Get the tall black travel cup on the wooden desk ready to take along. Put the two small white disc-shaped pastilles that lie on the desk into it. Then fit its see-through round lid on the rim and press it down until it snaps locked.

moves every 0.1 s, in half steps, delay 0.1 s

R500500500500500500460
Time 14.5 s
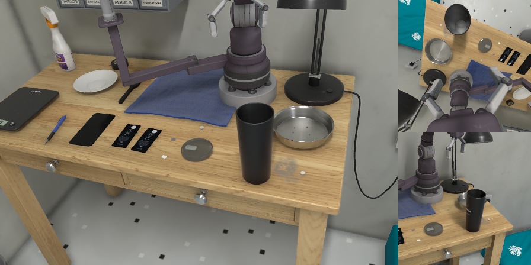C538 R511579432500600500403500476092e518546477

R497508502500502500460
R491522508500506500460
R480546517500512500460
R469568525500518500460
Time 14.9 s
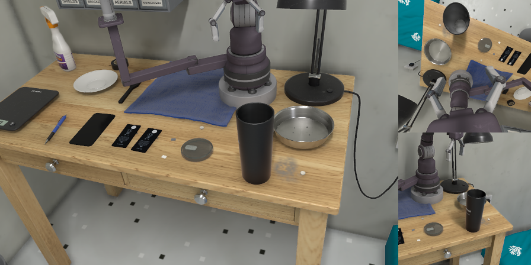C538 R510583433500600500402500479074e518546479

R459590533500522500460
R453604539500526500460
R451614543500528500500
R449616544500530500500
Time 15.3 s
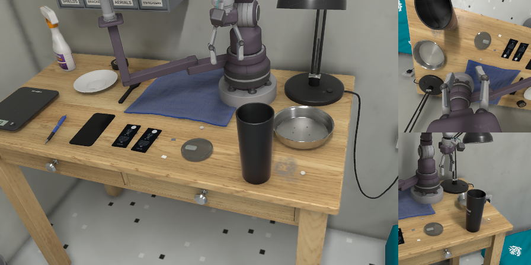C538 R503597438500600500400500491042e517545483

R449616544501530502500
R449616544501530502500
R449616544501528502500
R449616544500528500500
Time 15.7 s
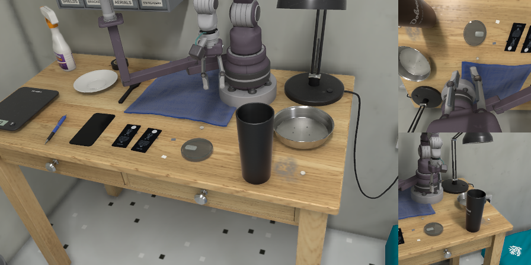C538 R494619446500600500401500511025e514546480

R452612540500528500500
R454606536500526500500
R465590527499520503500
R476570519499512503500
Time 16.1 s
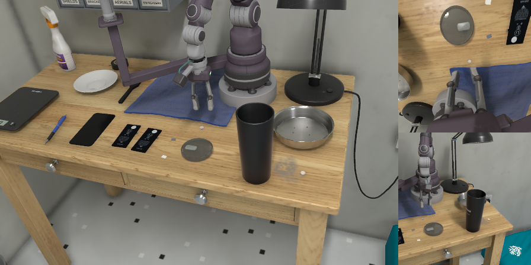C538 R487636452501600500403501524025e508549473

R489544509
R495524503500502500500
hold
hold
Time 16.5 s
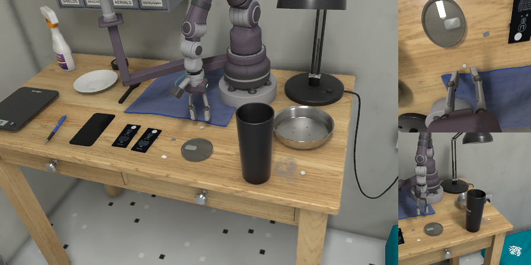C538 R485643454500600500404500528025e502554468

hold
hold
hold
R500514500
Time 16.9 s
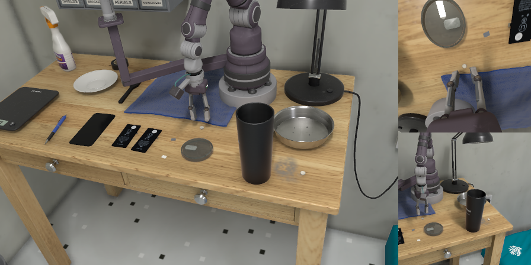C538 R485644454500600500404500528025e502554468

R502530499
R502538499
R503538501
R501528502
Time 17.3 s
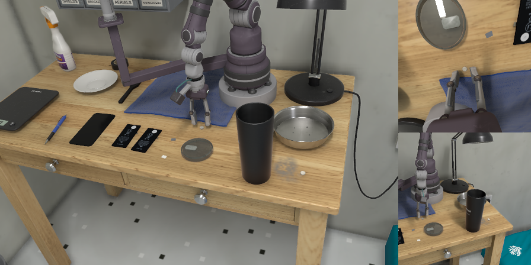C538 R485648453500600500404500528025e500557465

R500520500
hold
hold
R500502500500500500490
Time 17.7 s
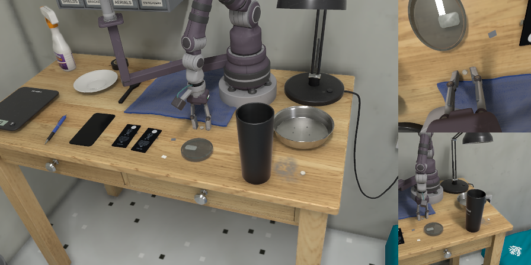C538 R485651454500600500404500528025e499559463

R500502500500500500483
hold
hold
hold
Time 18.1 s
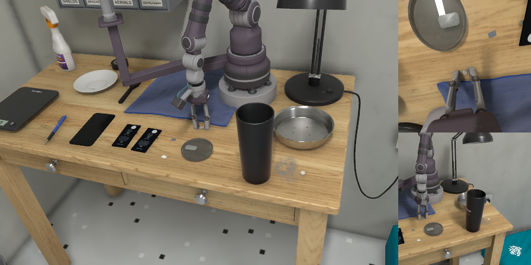C538 R485651454500600500404500528015e499559463

hold
hold
hold
R501486497
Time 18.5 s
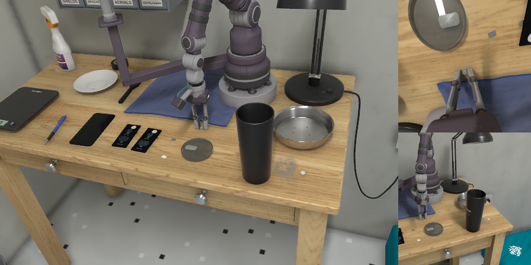C538 R485651454500600500404500528010e499559463

R503468494500502500500
R509438481500510500500
R518414464498520501500
R527398447498528501500
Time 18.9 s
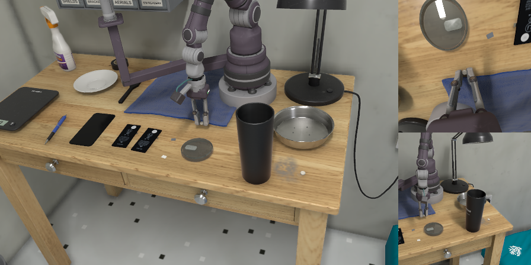C538 R486643451500600500405500532010e503554467

R532390435498534501500
R538388427500536500500
R541388423500538500500
R546390420497538499500
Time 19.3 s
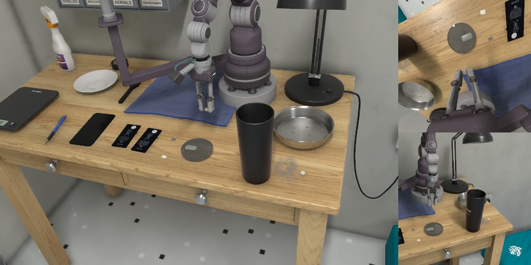C538 R491626441499600499412499548010e510549472

R548396416497540499500
R555404412498538501500
R561416406500538500500
R570432401499536498500
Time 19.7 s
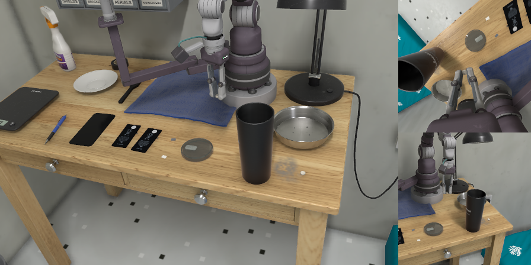C538 R499609427498600499425499566010e513549472

R574448401500534496500
R574468408500528496500
R566486419501522497500
R548506444499516498500
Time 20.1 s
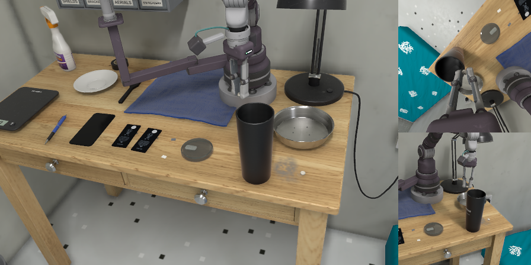C538 R511601411500600500439500579010e516556459

R529518467
R514520485500504500500
hold
hold
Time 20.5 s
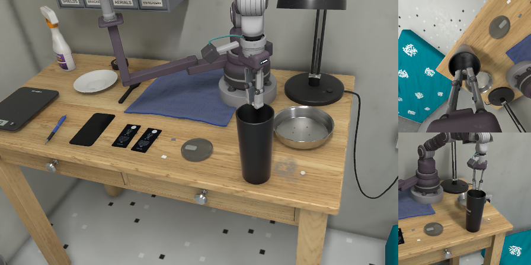C538 R516603405500600500443500582010e519565452

hold
hold
hold
hold
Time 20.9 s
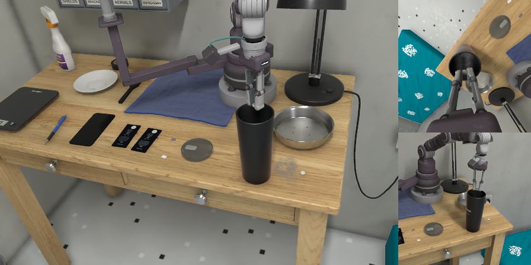C538 R516603405500600500443500582010e519565451

R500514500
R498528501
R498552501
R498570501
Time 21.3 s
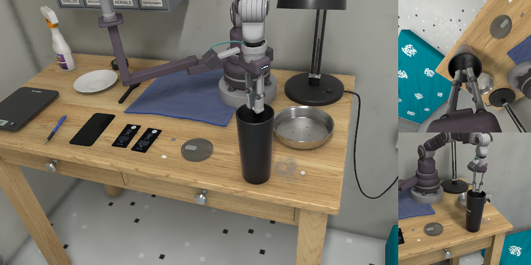C538 R516607405500600500443500582010e519564452

R500586500
R500592500
R500586500
R500572500
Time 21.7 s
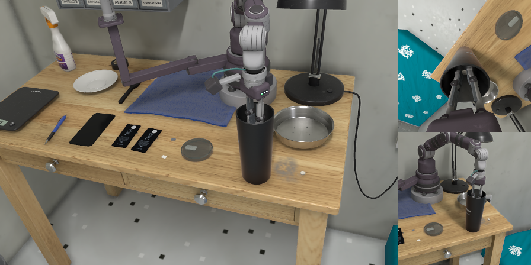C538 R516620405500600500443499582010e518565451

R500554500
R500538500499500498510
R500524500500500500507
hold
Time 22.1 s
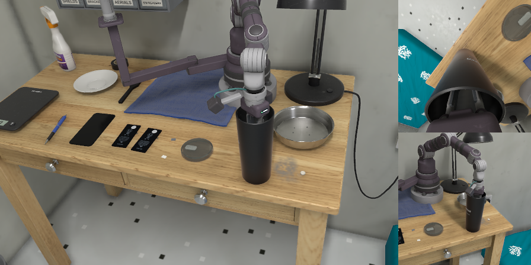C538 R516630405500600500443500582010e517568450

hold
hold
hold
hold
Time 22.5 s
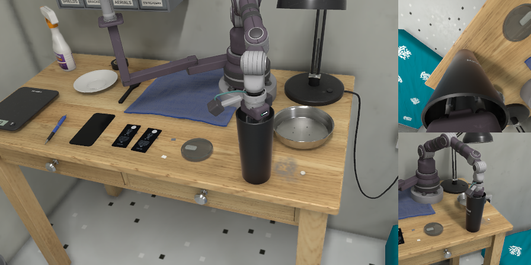C538 R516631405500600500443500582018e517568450

hold
hold
hold
hold
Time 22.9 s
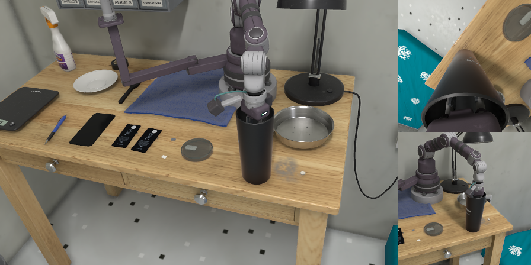C538 R516630405500600500443500582018e517568450

R500484500
R500464500
R500434500
R500412500
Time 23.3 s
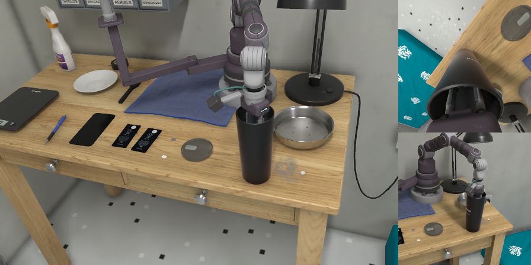C538 R516627405500600500443500582018e517567450

R503398501
R501400502
R503418501501500497500
R505442504502502496507
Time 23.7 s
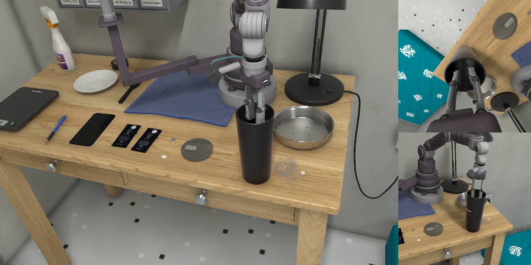C538 R516611405500600500443500582018e519564452

R512464509507508489500
R522478515511512484500
R532486518515516475500
R538492522518518468500
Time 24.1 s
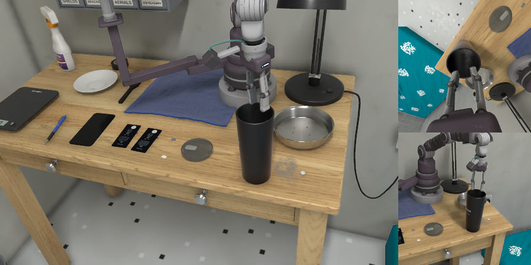C538 R519604407508600505448500585025e519566451

R543496521521520465500
R548500518520518463500
R552508514519518461500
R554514510520516458500
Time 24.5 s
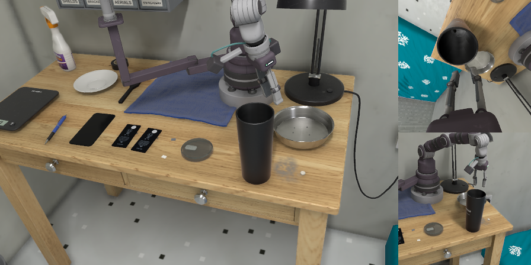C538 R526603410527595513456500590025e517568450

R560524504520512458500
R568532497518508459500
R580548495515504463500
R588560492513502467500
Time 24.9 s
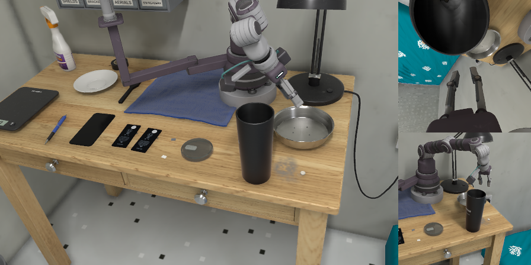C538 R538609410552583521463500593025e516575446

R587576493508498482500
R576588495501494495500
R548598495494492513500
R519598493487490526500
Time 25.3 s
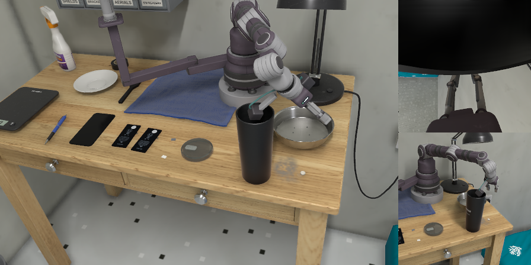C538 R550621409558578525461500592025e520582444

R494588490483488533500
R478574485480484537500
R468560482478484538500
R462550478478482538500
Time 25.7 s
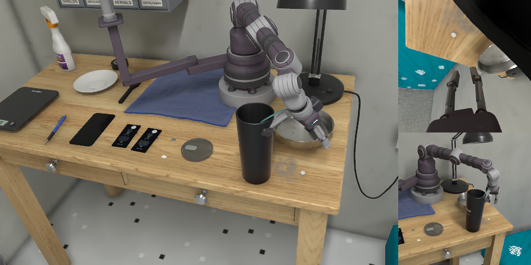C538 R550636407541589521454500589025e524586444

R462542478478484538500
R464534477479484535500
R471526482482488529500
R478516485486490520500
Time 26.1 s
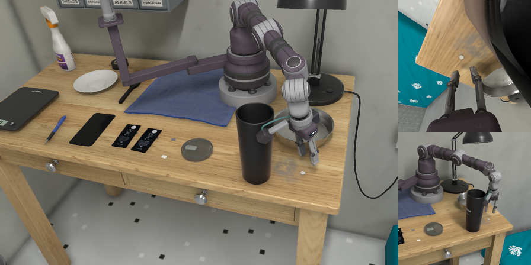C538 R543643404519597512446500584025e528588444

R488510491
hold
R497502499499500503500
hold
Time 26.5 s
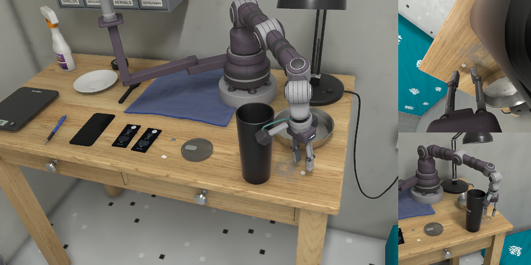C538 R541644402512599508443500582025e529588444

R500500500
hold
hold
hold
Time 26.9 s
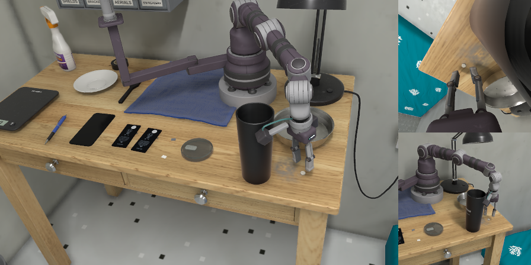C538 R541644402511599508443500582025e529588444

R502514499
R502526499
R504534500
R504532502
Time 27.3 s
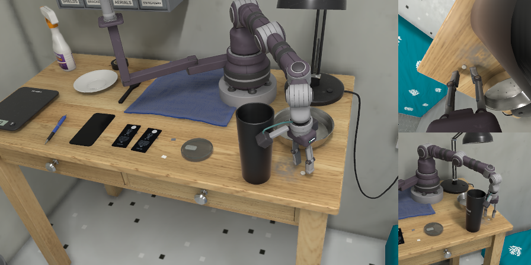C538 R541647402511599508443500582025e529590444

R504524502
R503518501
hold
hold
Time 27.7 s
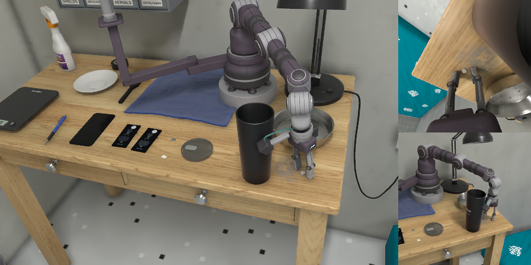C538 R542651403511599508443500582025e529593444

R500504500500500500483
hold
hold
hold
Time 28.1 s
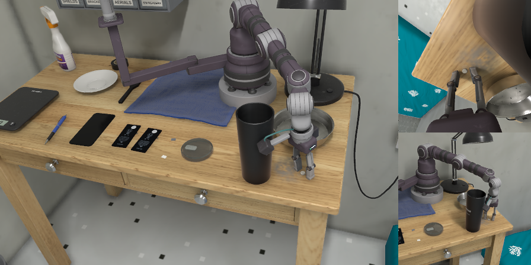C538 R542651402512599508443500582019e529593444

hold
hold
hold
hold
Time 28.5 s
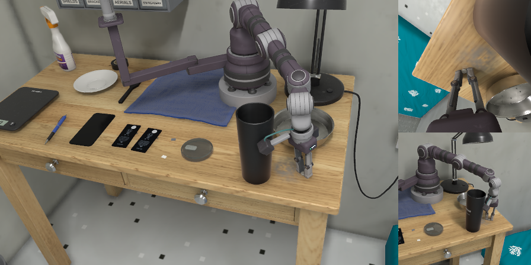C538 R542651402512599508443500582011e529594444

R501490506502500496500
R506476510507500491500
R516460519512500481500
R523450528519500473500
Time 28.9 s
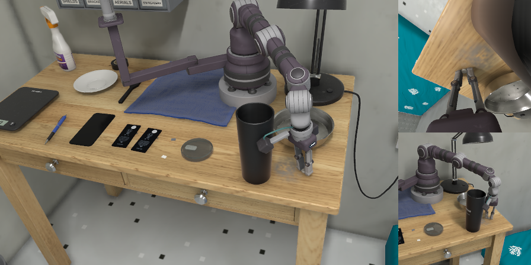C538 R543648404516598511443500582011e528591444

R529446534524502465500
R533442536525502464500
R534438534526502461500
R533430532526502461500
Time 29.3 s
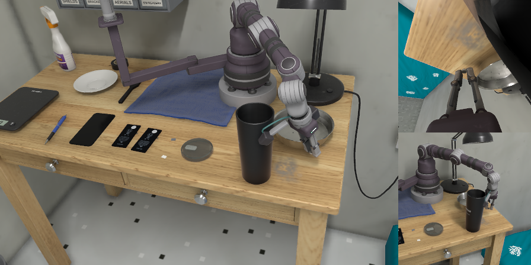C538 R548640409533592522444500583011e525587444

R525420527526504461500
R513408522524504465500
R487400517516506476500
R460400512507504489500
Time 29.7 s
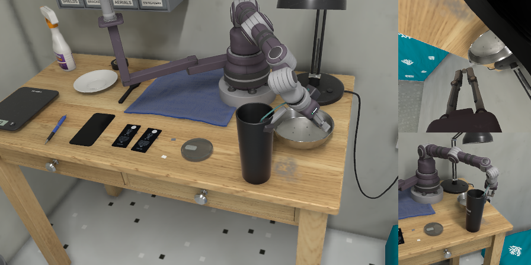C538 R551626413552579533446500584011e522584444

R435406508495504507500
R422418502487502521500
R417434497482500532500
R421450491478498538500
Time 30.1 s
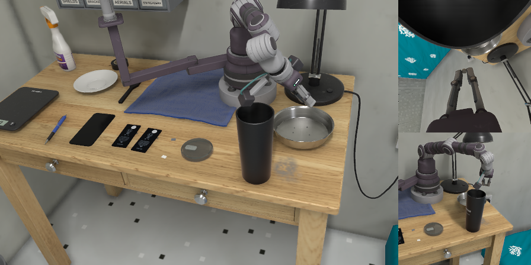C538 R541610414549582530448501585011e517575446

R426466485477498539500
R432476479475496540500
R436484475475496540500
R440488473475496540500
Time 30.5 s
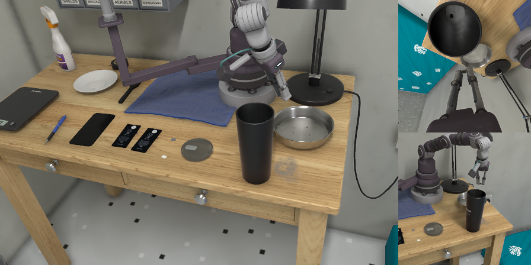C538 R529604412529594518446500584011e517569449

R443492471474496539500
R448496470476494535500
R457498474480496530500
R468498482487496521500
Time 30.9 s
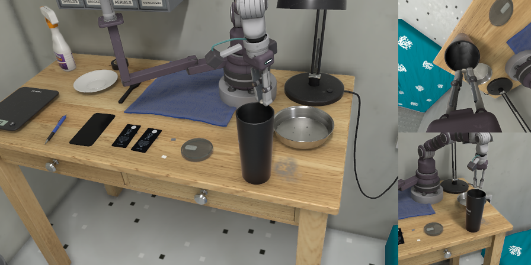C538 R518603406506600504444500583011e519566451

R481500488491498512500
hold
hold
hold
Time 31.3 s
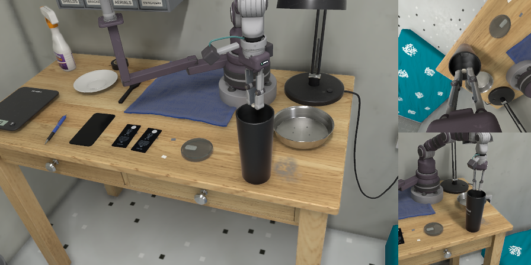C538 R516603405500600500443500582011e519565451

hold
hold
hold
R500512500
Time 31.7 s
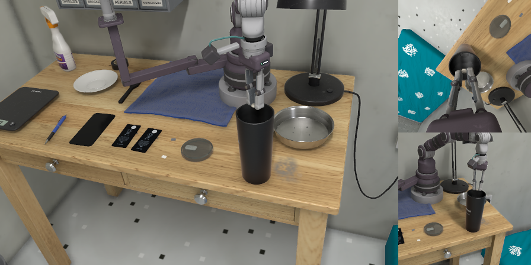C538 R516603405500600500443500582011e519565451

R500528500
R498552501
R497572499
R500588500
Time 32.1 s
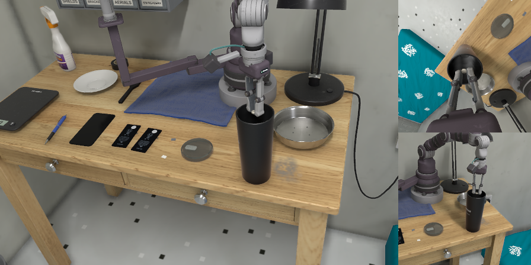C538 R516609405500600500443500582011e519564452

R500592500
R500586500
R500572500
R500556500
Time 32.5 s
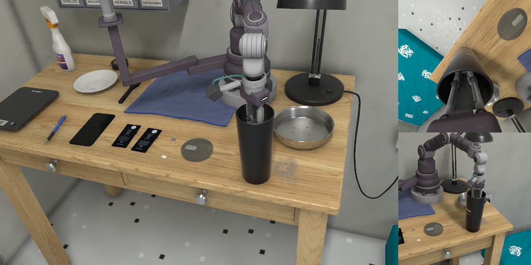C538 R516624405500600500443500582011e518566451

R500540500500500500510
R500524500500500500507
R500510500
hold
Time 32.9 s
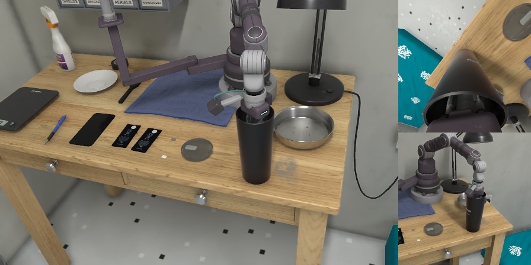C538 R516630405500600500443500582017e517568450

hold
hold
hold
hold
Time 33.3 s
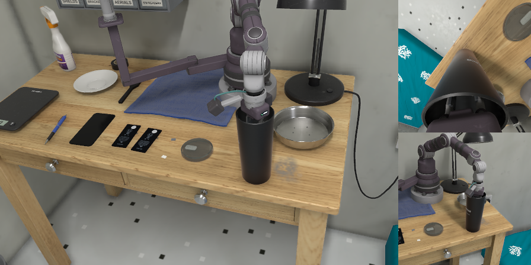C538 R516630405500600500443500582018e517568450

hold
hold
R500484500
R500464500
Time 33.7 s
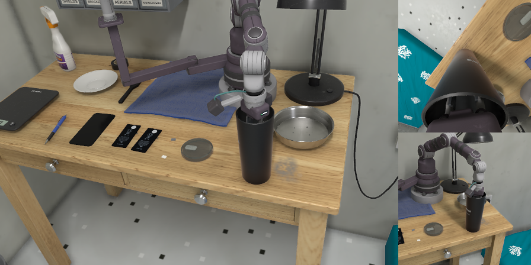C538 R516630405500600500443500582018e517568450

R500434500
R500410500
R502396499
R500396500
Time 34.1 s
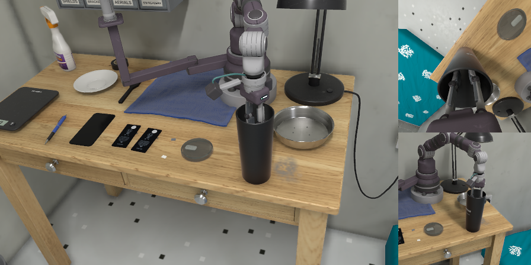C538 R516617405500600500443500582018e518564452

R498414504
R490436511501498502540
R470456524501496502540
R448468542499492503540
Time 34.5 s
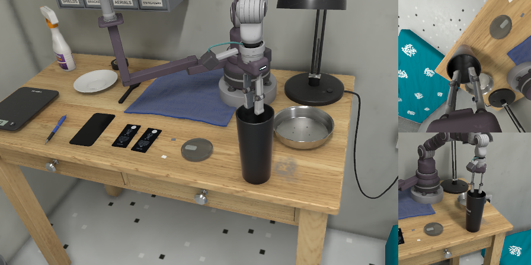C538 R515605405500600500442500582018e519564452

R423484559498488501540
R408500573498484501540
R404530573500482500540
R409556570501480502540
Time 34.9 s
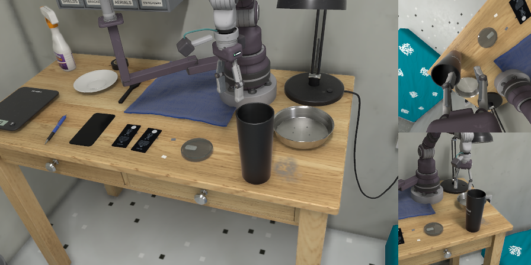C538 R502602415500600499437501577045e514555461

R419584559501480502540
R433604551500478500534
R445616541502480499500
R456622535502482499500
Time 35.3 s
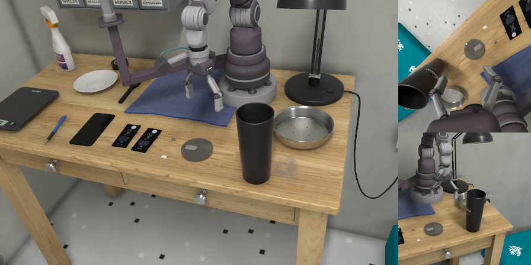C538 R488619426500600499427501568085e507553466

R465620527503484501500
R471612522500486500500
R480588514500490500500
R489564509500494500500
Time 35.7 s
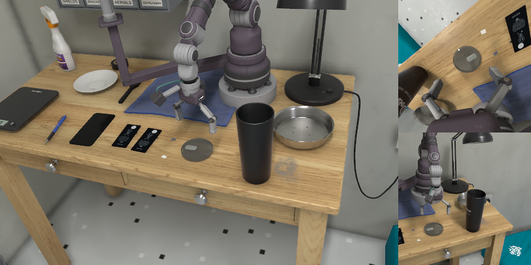C538 R482638430500600500421500562092e501560460

R496536505
R498518501
hold
R500502500
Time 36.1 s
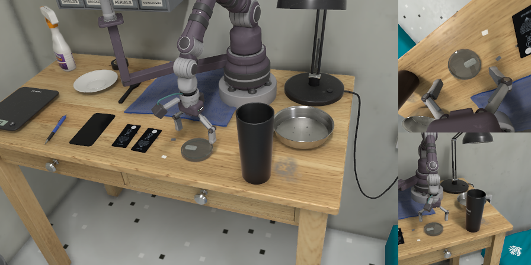C538 R482643430500600500421500561092e500562459

hold
hold
hold
R499520498
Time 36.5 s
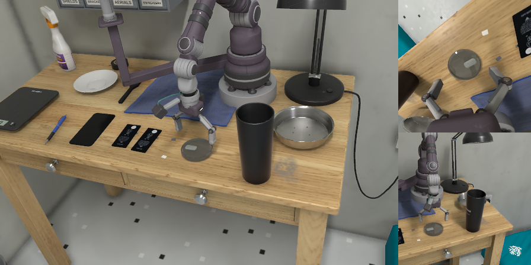C538 R482643430500600500421500561092e500562459

R498538497
R498552497
R499552498
R500540500
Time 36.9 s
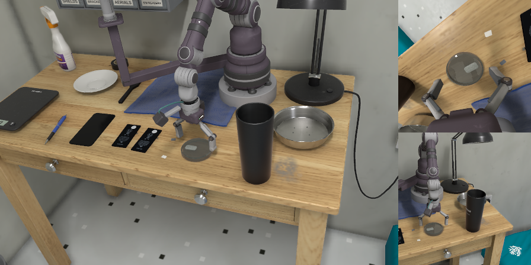C538 R481649430500600500421500561092e499566457

R500526500
hold
hold
hold
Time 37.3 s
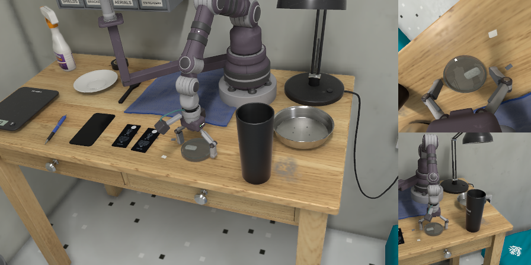C538 R481654430500600500421500561092e498569455

R500500500500498500478
hold
hold
hold
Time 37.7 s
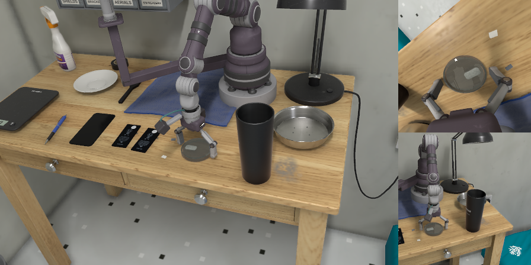C538 R481654430500600500420500560088e498569455

hold
hold
hold
hold
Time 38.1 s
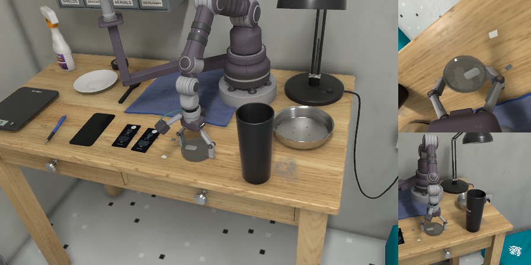C538 R481654430500600500420500560080e498569455

hold
hold
R500486500
R503466501
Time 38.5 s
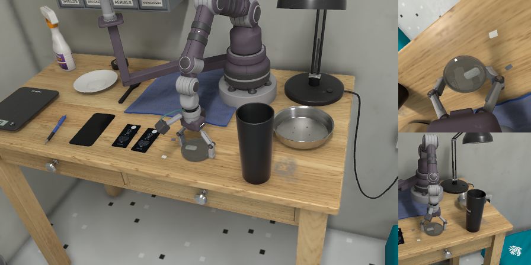C538 R481654430500600500420500560080e498569455

R506436499
R512410497498500501500
R518388494
R524376493498500501500
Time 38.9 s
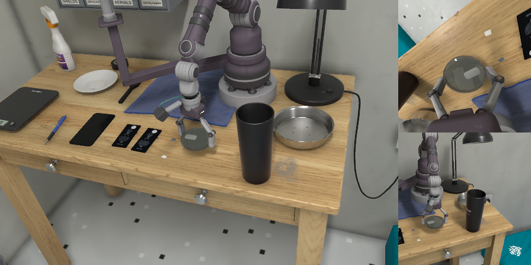C538 R483642430500600499420500560080e500563458

R529370490498500501500
R536370486
R547374477498500501500
R557384467498500501500
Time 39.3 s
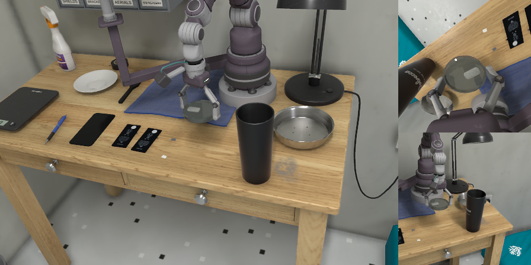C538 R488621428499600498420500560080e507553466

R571400451
R582418438
R593440425502500499500
R596462418
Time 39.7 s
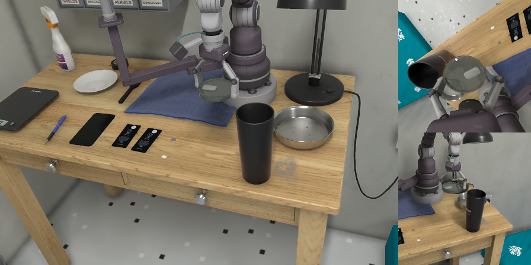C538 R501603418498600498420499560080e514552465

R589482422502500496500
R576498432502500496500
R552514454
R530524473501500497500
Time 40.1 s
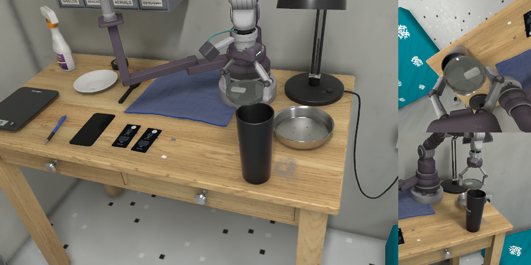C538 R513601407499600500420499560080e518560455

R515522489
hold
hold
hold
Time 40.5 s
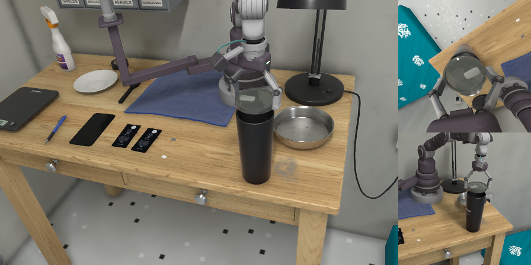C538 R516604405500600500420500560080e519564452

R499500498
hold
hold
hold
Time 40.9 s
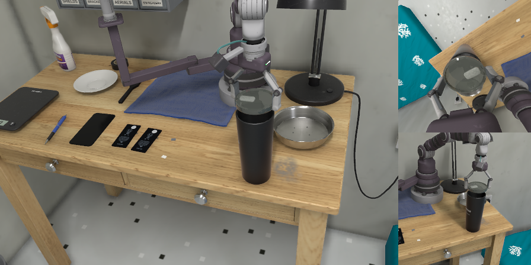C538 R516604405500600500420500560080e519565452

R500510500
R500520500
R498526501
R498526501
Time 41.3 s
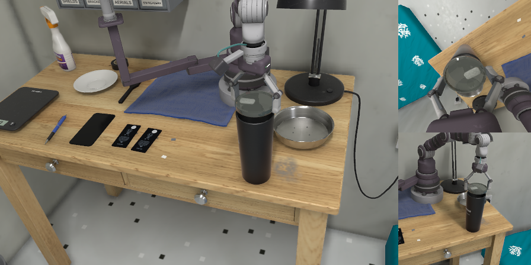C538 R516606405500600500420500560080e519564452

R500520500
R500516500500500500512
hold
hold
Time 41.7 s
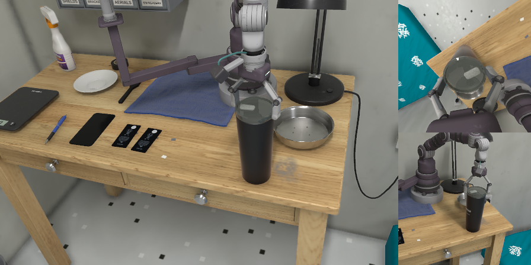C538 R516610405500600500420500560080e519564452

hold
hold
hold
hold
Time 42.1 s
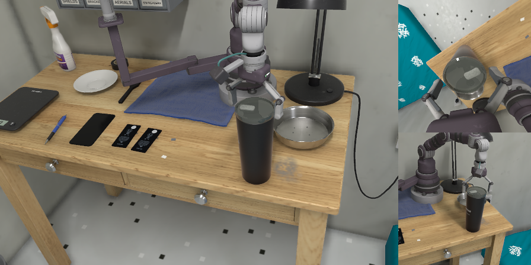C538 R516610405500600500420500560092e519564452

hold
R500482500
R502466499
R502458499
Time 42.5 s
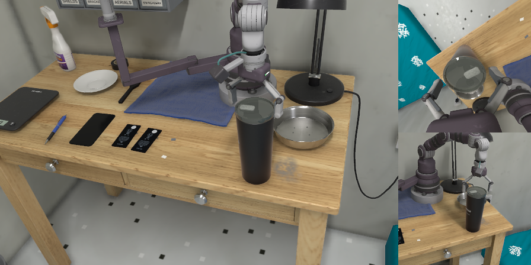C538 R516608405500600500420500560092e519564452

R502462499
R500476500
R500488500
hold
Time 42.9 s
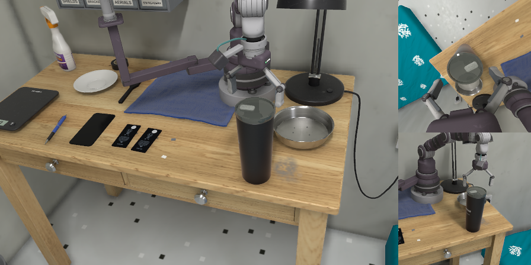C538 R516603405500600500420500560092e519565451

R500500500500500500460
R500500500500500500460
R500500500500500500460
R500500500500500500460
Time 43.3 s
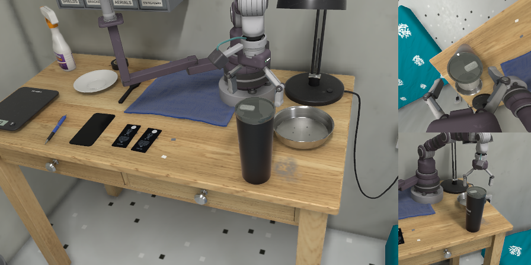C538 R516602405500600500420500560087e519565451

R500500500500500500460
R500500500500500500460
R500500500500500500460
R500500500500500500460
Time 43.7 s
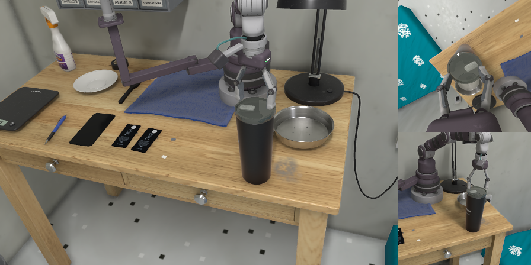C538 R516602405500600500420500560052e519565451

R500500500500500500460
R500500500500500500461
hold
hold
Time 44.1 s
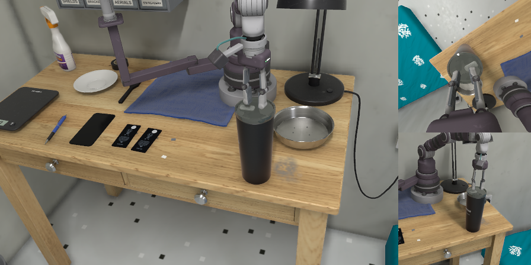C538 R516602405500600500420500560011e519565451

hold
hold
hold
R500506500
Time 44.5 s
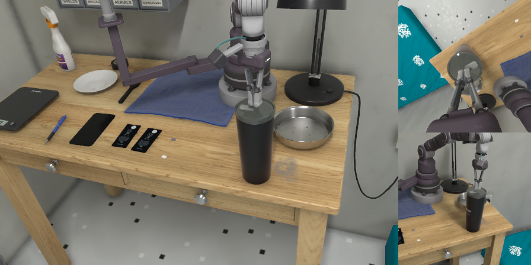C538 R516602405500600500420500560000e519565451

R500514500
R500520500
R499520498
R499520498
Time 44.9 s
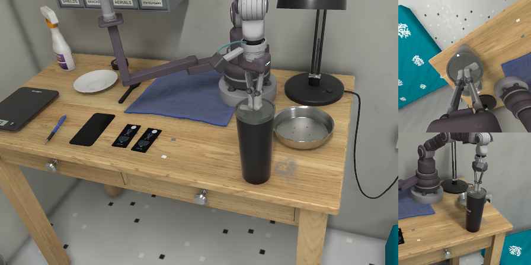C538 R516604405500600500420500560000e519565452

R499524498
R499526498
R499530498
hold
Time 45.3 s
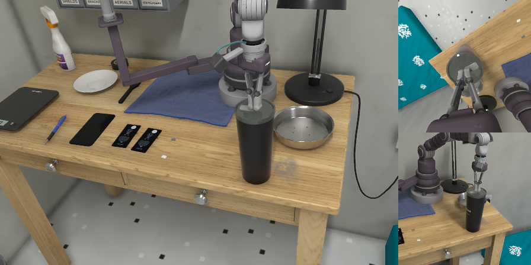C538 R516605405500600499420501560000e519564452

R499532498
hold
hold
hold
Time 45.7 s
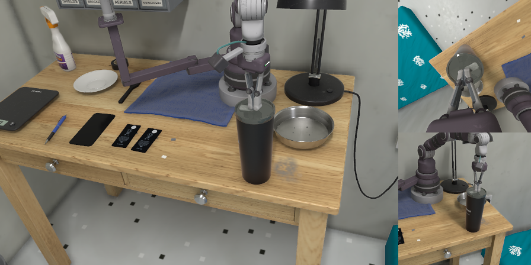C538 R516605405500600499420501560000e519564452

R497514499
R493496504503500501540
R483474510503500501540
R470452520500500500540
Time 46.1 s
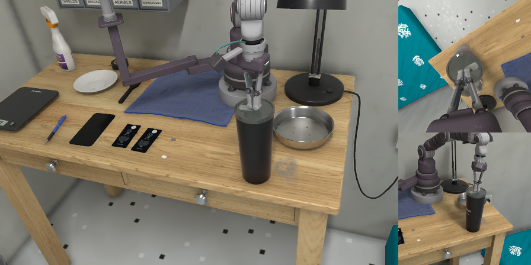C538 R515604405500600500420500560003e519564452

R457438530500500500540
R451442536500500500540
R451454536500500500540
R458466531500500500540
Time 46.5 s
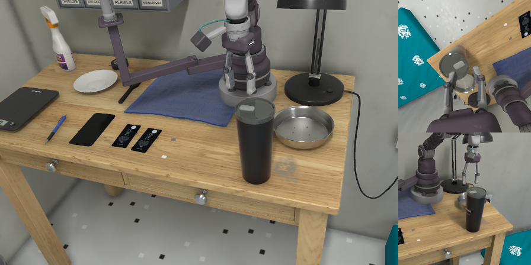C538 R508595410500600500420500560040e516561455

R473480521501500502540
R487492510501500502539
hold
hold
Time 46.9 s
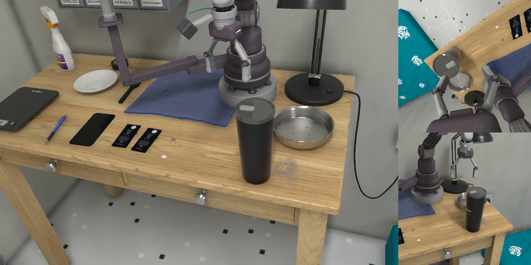C538 R504591413500600500420500560075e514558458

R500500500
hold
hold
hold
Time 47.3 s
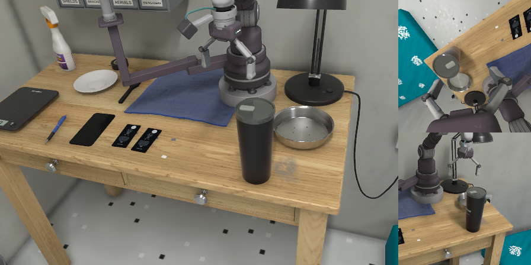C538 R504592413500600500420500560092e514558458

hold
hold
hold
hold
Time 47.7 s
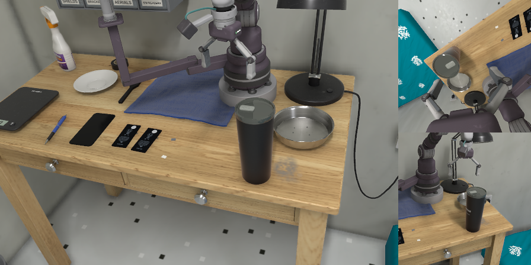C538 R504592413500600500420500560092e514558458

hold
hold
hold
hold
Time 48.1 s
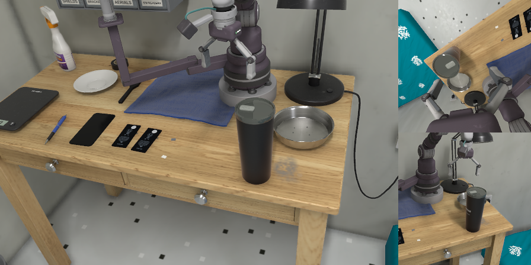C538 R504592413500600500420500560092e514558458

hold
hold
hold
hold
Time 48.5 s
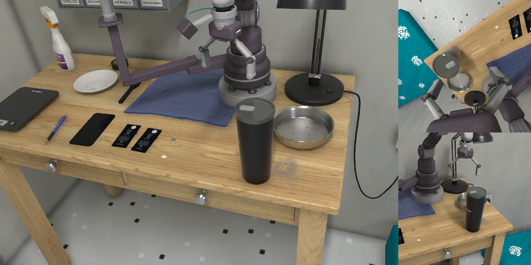C538 R504592413500600500420500560092e514558458

hold
hold
hold
hold
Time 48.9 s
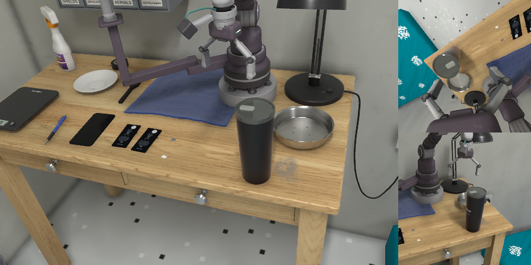C538 R504592413500600500420500560092e514558458

done
